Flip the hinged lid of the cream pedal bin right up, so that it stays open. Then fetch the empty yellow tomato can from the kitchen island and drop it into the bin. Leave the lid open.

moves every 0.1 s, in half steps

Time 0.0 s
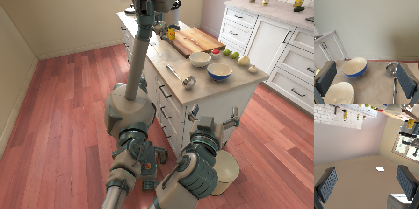C545 R539582328544506590412525541096e457617240 L520585484571507430431531434096e452655523

R498498499 L498496499
R503508495499500496500
R510522493495498491500
R522544488492496486500
R533566483486496479500
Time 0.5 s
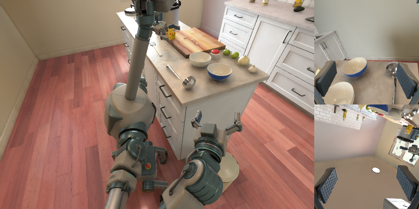C545 R543590326543507590414535538096e459621239 L520585484571507430431531434096e452655523

R538580481482496474500
R539588483482494472500
R537590484482494472500
R537588484481494470500
R537588484481494470500
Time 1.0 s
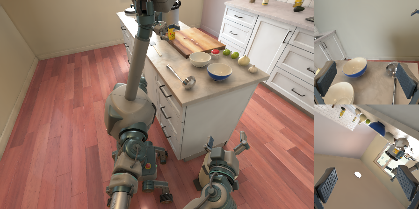C545 R555614322540511591426562525096e464630237 L520585484571507430431531434096e452655523

R536588486480496472500
R534588487480496472500
R532586487480494472500 L498498499
R530586490480494472500
R531586491479494470500
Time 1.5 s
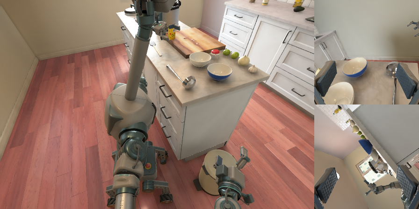C545 R565639319539517591445583508096e470634237 L520585484571507430431531434096e452655523

R529586492477494471500
R525584493478496473500
R524584496480496472500
R524584497480494472500
R521584500478494473500
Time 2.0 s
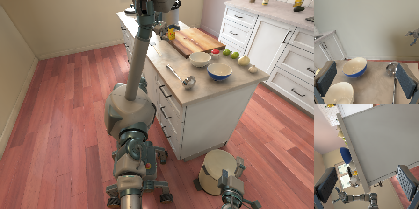C545 R573664318539524589469594488096e477640237 L520585484571507430431531434096e452655523

R518584499478496473500
R515582502478496475500
R514582505477494475500
R512580505476494473500
R510582506478494473500
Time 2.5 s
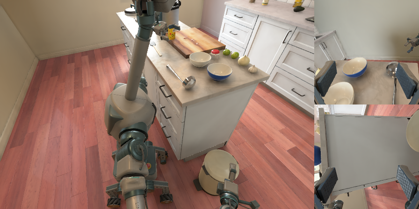C545 R577688319542533585495594466096e484648239 L520585484571507430431531434096e452655523

R507580509477496475500
R505580511477496475500e523524508
R502578514477494475500e524528510
R500576515475496476500
R496578516475496476500
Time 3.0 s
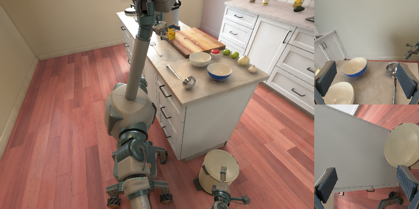C545 R578711323546541578518582446096e490656241 L520585484571507430431531434096e452655523

R495576520475496476500
R491576521475496478500
R488576524475496478500
R485574527475496478500
R481574530473496478460
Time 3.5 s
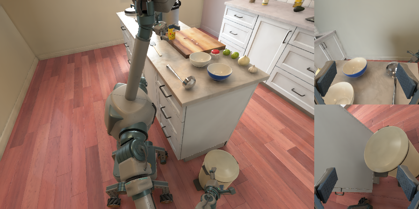C545 R576733330553549570537561430096e494666245 L520585484571507430431531434096e452655523

R478572533473498478460
R476570534473498478460e564500530
R470570533471498479460
R465572537472498481460
R462568542472498481460
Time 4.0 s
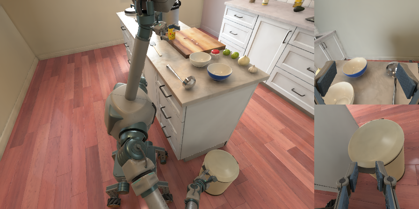C545 R569753340562554558548532419022e509669253 L520585484571507430431531434096e452655523

R457568547470500481469
R454564550472500481500
R452558551472500483500
R458546543477500486500
R469532531483502490500e517540547
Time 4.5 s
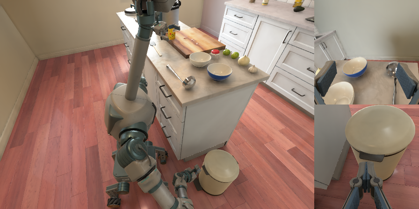C545 R557769353570556544552503414000e518684269 L520585484571507430431531434096e452655523

R480518518490502494500
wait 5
R499496498
hold
R498496499
hold
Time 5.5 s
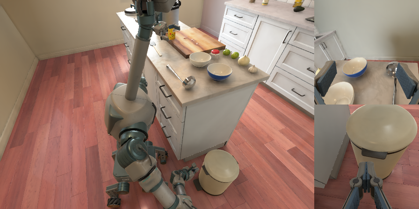C545 R555770355571556542551500414000e519687272 L520585484571507430431531434096e452655523

hold
R502516499
R506538500
R511558501
R515570502
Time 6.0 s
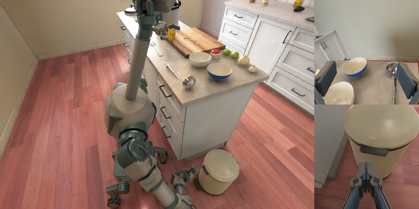C545 R557778355571556542551500414000e518692276 L520585484571507430431531434096e452655523

R518572503e498538546
R520568505e501536549
R525560510e501534549
R531550514501502502500e501530549
R538528517
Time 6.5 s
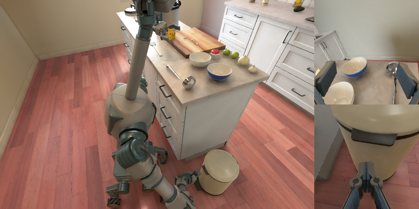C545 R564797357572556542551500414000e518702288 L520585484571507430431531434096e452655523

R540508518
R531486514
R517470508
R507460502
R504454499
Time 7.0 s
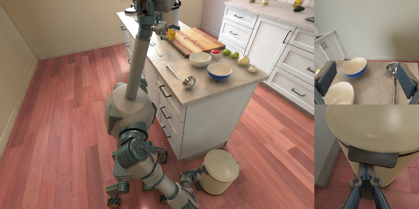C545 R571793361572556542550500414000e521700290 L520585484571507430431531434096e452655523

R504448501
R509442504500500500500e522464481
R516434504e527458484
R522426504500500500500
R527420507500502500500
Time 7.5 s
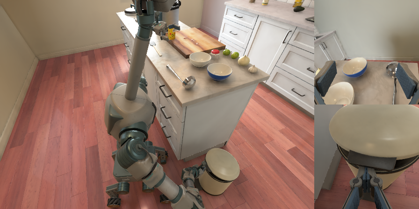C545 R574777361571557541550500413000e526689284 L520585484571507430431531434096e452655523

R534414509498502501500
R541412514
R547412514500502500500
R554414516501502502500e539438508
R561418518
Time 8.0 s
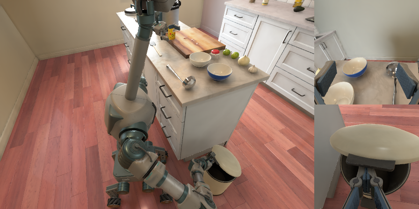C545 R585755365571558539548501412000e535674281 L520585484571507430431531434096e452655523

R568424521498502501500
R572430521
R577438522498502501500
R579448524499502502500
R581456523
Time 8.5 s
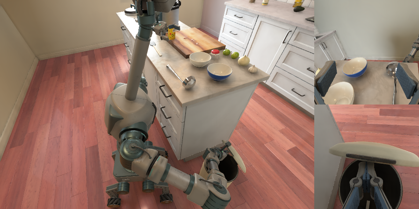C545 R606738371571560537547500412000e544659289 L520585484571507430431531434096e452655523

R581464523500502500500
R579474522500502500500
R572482521498502501500
R563486518
R554490516500502500500
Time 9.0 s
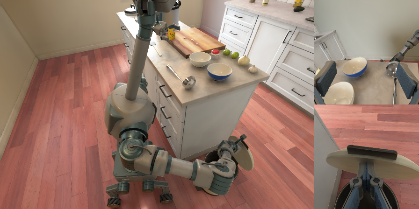C545 R627732378571561536546500411000e550653304 L520585484571507430431531434096e452655523

R545494512
R533496507500502500500
R518496503
R504494501500500500500
hold
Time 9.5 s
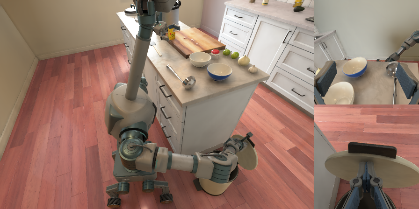C545 R635731380571561535545500411000e551653312 L520585484571507430431531434096e452655523

hold
hold
hold
R495498497
hold
hold
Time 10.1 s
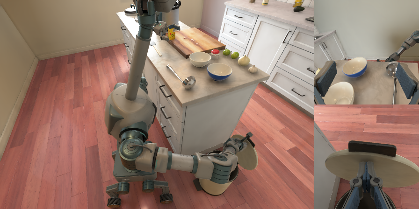C545 R635731380571561536545500411000e551653311 L520585484571507430431531434096e452655523

R498496499
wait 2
R488484493
R477468486500502500500
R468448476500504500500
R462430469500506500500
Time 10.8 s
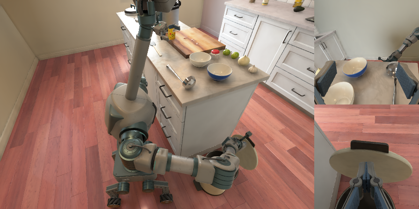C545 R629723377571561534543500410000e551647305 L520585484571507430431531434096e452655523

R463418465501508502500
R467410463501510502540
R473408464500514500540
R478406465498516501540e484424480
R484404465499516502540e481422484
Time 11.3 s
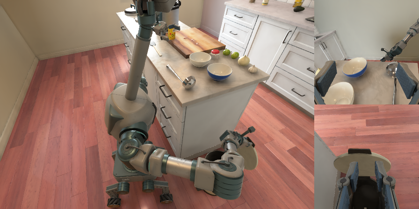C545 R622699367575562525532500405039e547628293 L520585484571507430431531434096e452655523

R487402466501518502540e480430489
R488402464501518502540e478434489
R490402465499518502533e475436490
R495402466499520502500e476442496
R497400466500522500500e476442503
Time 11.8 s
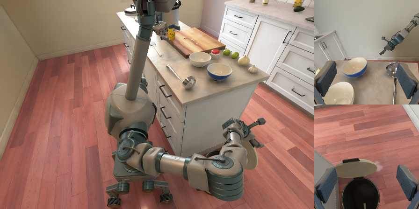C545 R619672358577563512515501401096e539610288 L520585484571507430431531434096e452655523

R497400468500522500500
R497400468499520502500
R499400467499520502500e481468499
R501400466500522500500e485478498
R501402466500524500500e487476506
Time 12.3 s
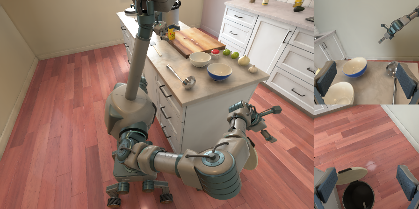C545 R619646349577564497495501400096e532598286 L520585484571507430431531434096e452655523

R502402468500522500500e487470514
R502400470500522500500e487466522
R504402468498522501500e489468526
R504406470498522501500e499482525
R505414474500520500500e506492523
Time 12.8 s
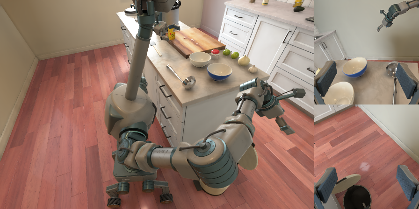C545 R620620342574564481475500403096e528590290 L520585484571507430431531434096e452655523

R502432479500516500500e506494523
R500454484500512500500e504492522
R500476492
hold
hold
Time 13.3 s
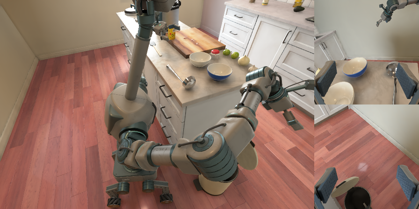C545 R620612339572565476468500405096e528588293 L520585484571507430431531434096e452655523

R499498496
hold
B499504505
B498510513
B496517523
B495524532
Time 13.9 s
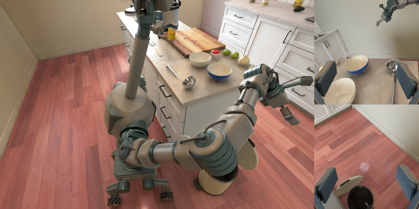C545 R621612348573565479472501404096e530588300 L515584489573507433434532432096e445655527

R495494512 B493531541
B491537549
B490542556
B489546562
B487549568
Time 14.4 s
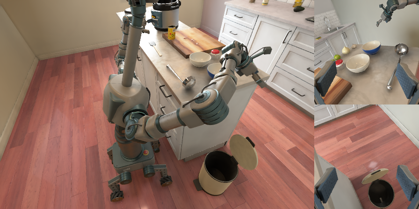C545 R616612406576565494491500400096e536588340 L485585523585507448449531420096e409655545

B485552573
B485555577
B485557579
B484558579
B484558579
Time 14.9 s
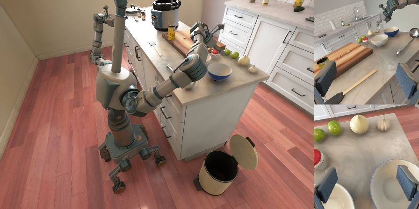C545 R589612485574565516520500402096e532588398 L429585559597507475474531409096e350655558

B484557579
B485555576
B486552572
B487549568
B488545562
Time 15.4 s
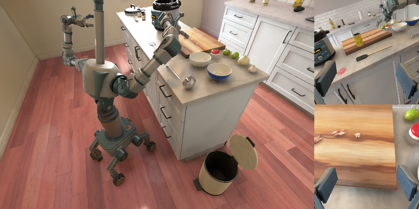C545 R540612551567565536547500412096e511588451 L366585577600507503501531405096e291655553

B490540555
B491535548
B493529540
B495523531
B497516522
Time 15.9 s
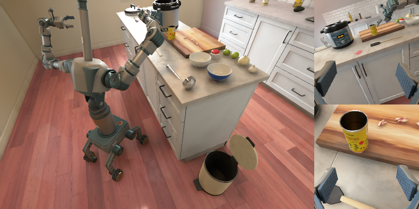C545 R503611583560565547562500421096e492588479 L327585578598507521518531407096e257654542

B498509513
hold
hold
hold
hold
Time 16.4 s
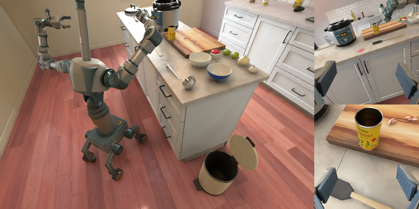C545 R499612586559565549564501423096e489588482 L323585577597507523520531407096e253654540

hold
R501490510
R510484522 L498498499
R520476534501502498500
R530468541503504495500
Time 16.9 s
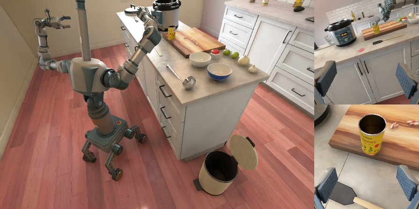C545 R501609591559564548563500422096e486589487 L322585577597507523520531407096e253655540

R539464543503506495500
R542462538505506495500
R536470525505506495500
R528478511505504495500
R515488502
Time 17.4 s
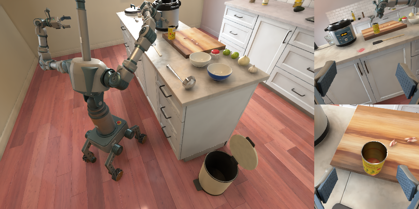C545 R510601600564561547559500419096e479591497 L322585578597507523520531407096e253655540

hold
hold
R501496496
hold
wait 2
R503496495
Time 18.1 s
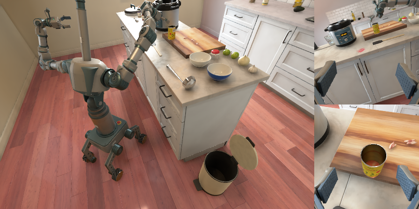C545 R511601600565560547559500419096e480591497 L323585577597507523520531407096e253655540

hold
hold
hold
R509514495
R521532494e512512499
R532550497e518518499
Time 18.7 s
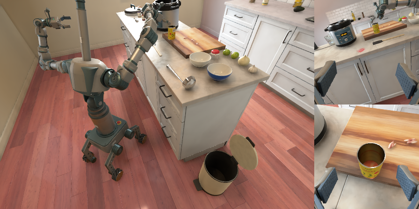C545 R514606600565560547559500419096e481592496 L322585577597507523520531407096e253655540

R538560502
R538562508
R534558518
R533546520
R528534517
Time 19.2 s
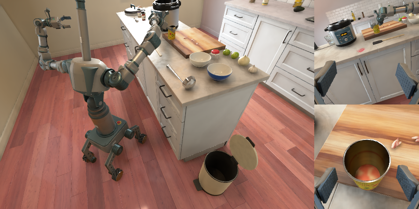C545 R524621604565560547559500419096e486600499 L323585578597507523520531407096e253655540

R525524514
R520516511500500500462
R512510505
hold
R501498496
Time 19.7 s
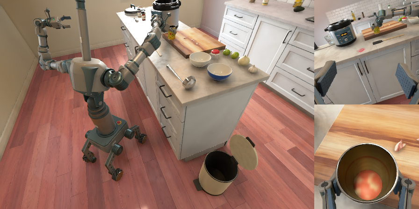C545 R528625607565560547559500419063e486604502 L323585577597507523520531407096e253655540

hold
hold
hold
R501496496502500499493
R501496496502500499504
hold
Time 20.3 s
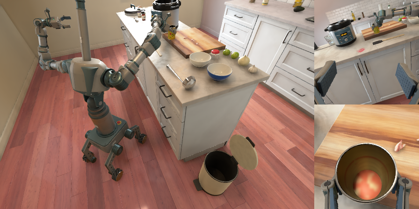C545 R528625607565560547559500419063e486604502 L323585577597507523520531407096e253655540

hold
R499484496
R499466496501500502500
R498448492 L501496496
R499436488500498500500
R499428482500496500500e478478504
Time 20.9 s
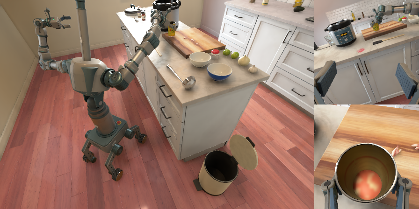C545 R527615606564560548560500420063e483601502 L323585577597507523520531407096e253655540

R503428472500494500500e486472494
R506432461500492500500
R509438452500492500500
R509458456500492500500
R507476467500494500500
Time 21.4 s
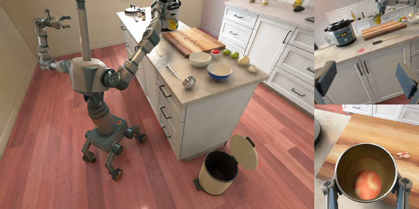C545 R529599597561560552565500424063e486593493 L323585577597507523520531407096e253655540

R503488482
hold
hold
hold
R501498496 B500499500
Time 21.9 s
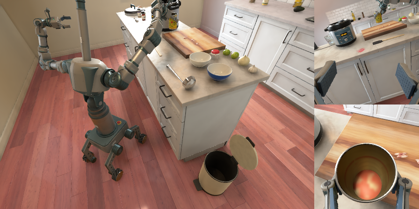C545 R529598595560560553566500425063e487593492 L323585577597507523520531407096e253655540

B501495494
B502488484
B502480472
B503472461
B504465451
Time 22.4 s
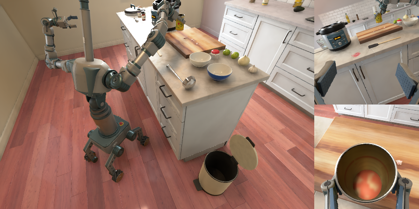C545 R546598579565560547559499420063e497593478 L339585578599507515512531406096e268654547

B504460442
B504455435
B505452430
B505449426
B504448424
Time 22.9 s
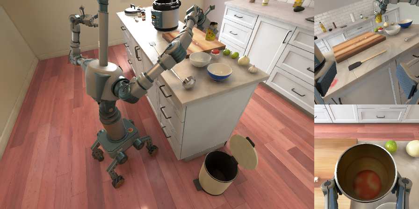C545 R596598518574560530537500407063e522593434 L395585570599507489488531406096e317654558

B504448424
R495494495500500500500 B504449426
B504452430
B504456436
B504461443
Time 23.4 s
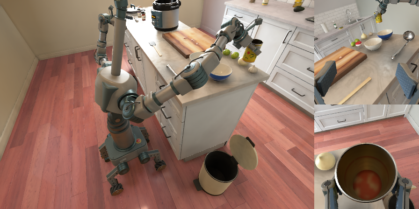C545 R629598441579561509511500401063e534593381 L449585545593507463463531413096e371655555

B503467451
B503474461
B502482473
B501490485
hold
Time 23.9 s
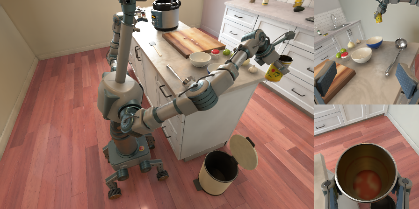C545 R636599402579561499498501400063e535593356 L472584528587507451452532418096e395655549

hold
hold
hold
hold
hold
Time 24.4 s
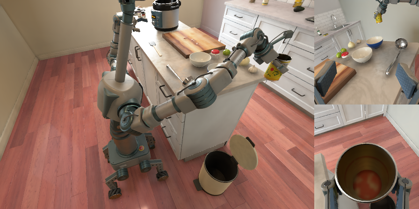C545 R636598404580561498498500400063e535593356 L472585530587507451452531418096e395655549

hold
hold
hold
hold
R494516493
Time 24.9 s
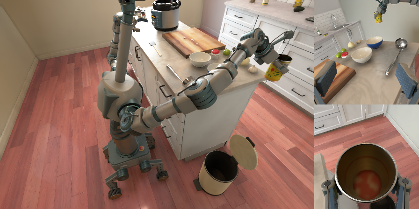C545 R636598403580561498498500400063e535593355 L472585530587507451452531418096e396655549

R492538488500502500500
R490566480500504500500
R487586477501504502500
R484598473501504502500e509526456
R484600473502506501500e505526459
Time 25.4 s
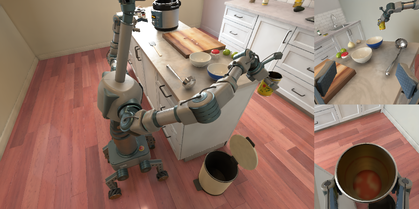C545 R633621398580560495494500400063e536598343 L472585530587507451452531418096e395655549

R482600474502506501500e507530465
R482602474501506502500
R482604474
R482600474500504500500
R482600474500506500500e510534485
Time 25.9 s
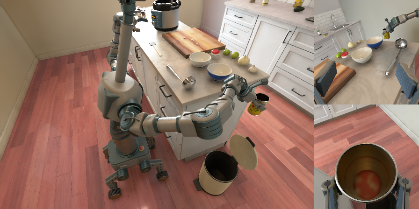C545 R629650391579560491489500401063e538607332 L472585530587507451452531418096e396655549

R480600474501506502500e512534492
R480602474501506502500e512538492
R480604474501506502500e516554489
R481600476500506500500e515566486 Le500500500
R479600477500504500500e512558490
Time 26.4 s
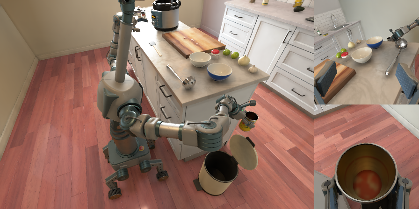C545 R624679385578561486483500401063e540620328 L472585530587507451452531418096e395655549

R477600475500504500500
R477600475500506500500
R475600478501506502500e508560498
R475600478501506502500e508570500
R473600476500506500500e504564501
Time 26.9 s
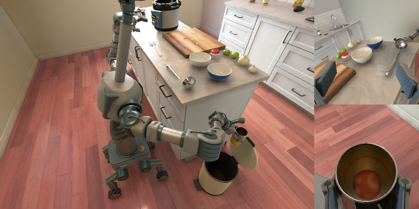C545 R617708379577562482478500403063e542635326 L472585530587507451452531418096e396655549

R473600478500504500500e504556507
R474596480502504499500e506552515
R472600481502504499500
R475600484500504500500
R477598484500504500500
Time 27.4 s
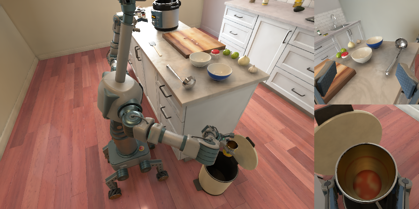C545 R611736374576561479473500404063e543651328 L472585530587507451452531418096e396655549

R480596487500504500500e493572519
R482594486
R484590488500502500500
R487588491502502499500
R488584495502502501500
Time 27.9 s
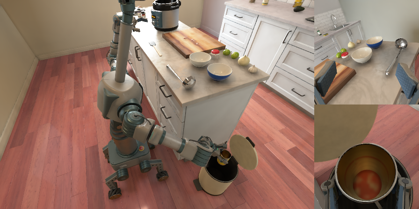C545 R607762371576561477471500404063e541669334 L472585530587507451452531418096e395655549

R490580494
R493574496500502500500
R493570496
R495556497e488542541
R498540499500500500533
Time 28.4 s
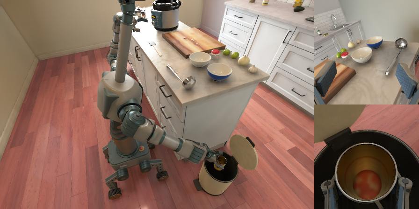C545 R606782370576561476470500405063e537683344 L472585530587507451452531418096e396655549

R500520500
hold
hold
hold
R499498498
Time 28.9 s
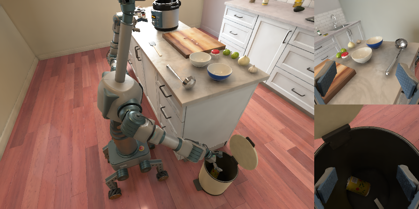C545 R606784370575561476470500405096e536685346 L472585530587507451452531418096e396655549

hold
hold
hold
hold
R500496500
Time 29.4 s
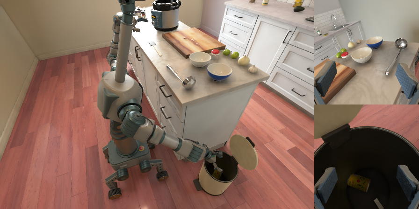C545 R606784370575561476470500405096e536685346 L472585530587507451452531418096e396655549

R501496502
hold
hold
hold
R494482500
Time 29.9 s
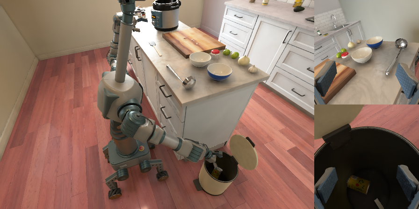C545 R606783371575561476470500405096e536685347 L472585530587507451452531418096e396655549

R486464502
R480444503
R475426507
R471414508502500499500
R469410507e512444459
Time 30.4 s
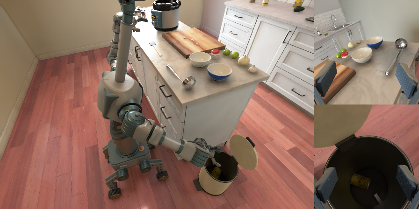C545 R599765373575561476470501405096e539674336 L472585530587507451452531418096e396655549

R469414507e509446466
R471420506e505456472
R478438504500500500500e503468481
R486458502
R492478502
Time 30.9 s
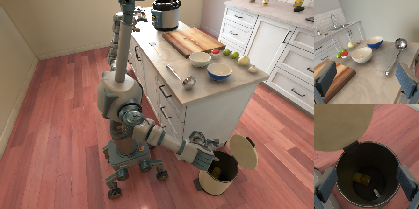C545 R593749375575562477470501405096e540663328 L472585530587507451452531418096e396655549

hold
hold
hold
hold
hold
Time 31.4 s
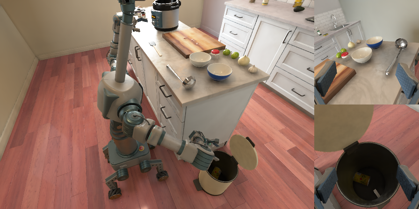C545 R593749375575561477470501405096e540663328 L472585530587507451452531418096e396655549

hold
hold
hold
hold
hold
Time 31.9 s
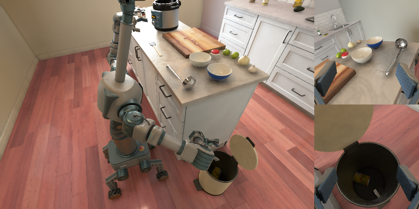C545 R593749375575561477470501405096e540663328 L472585530587507451452531418096e396655549

done
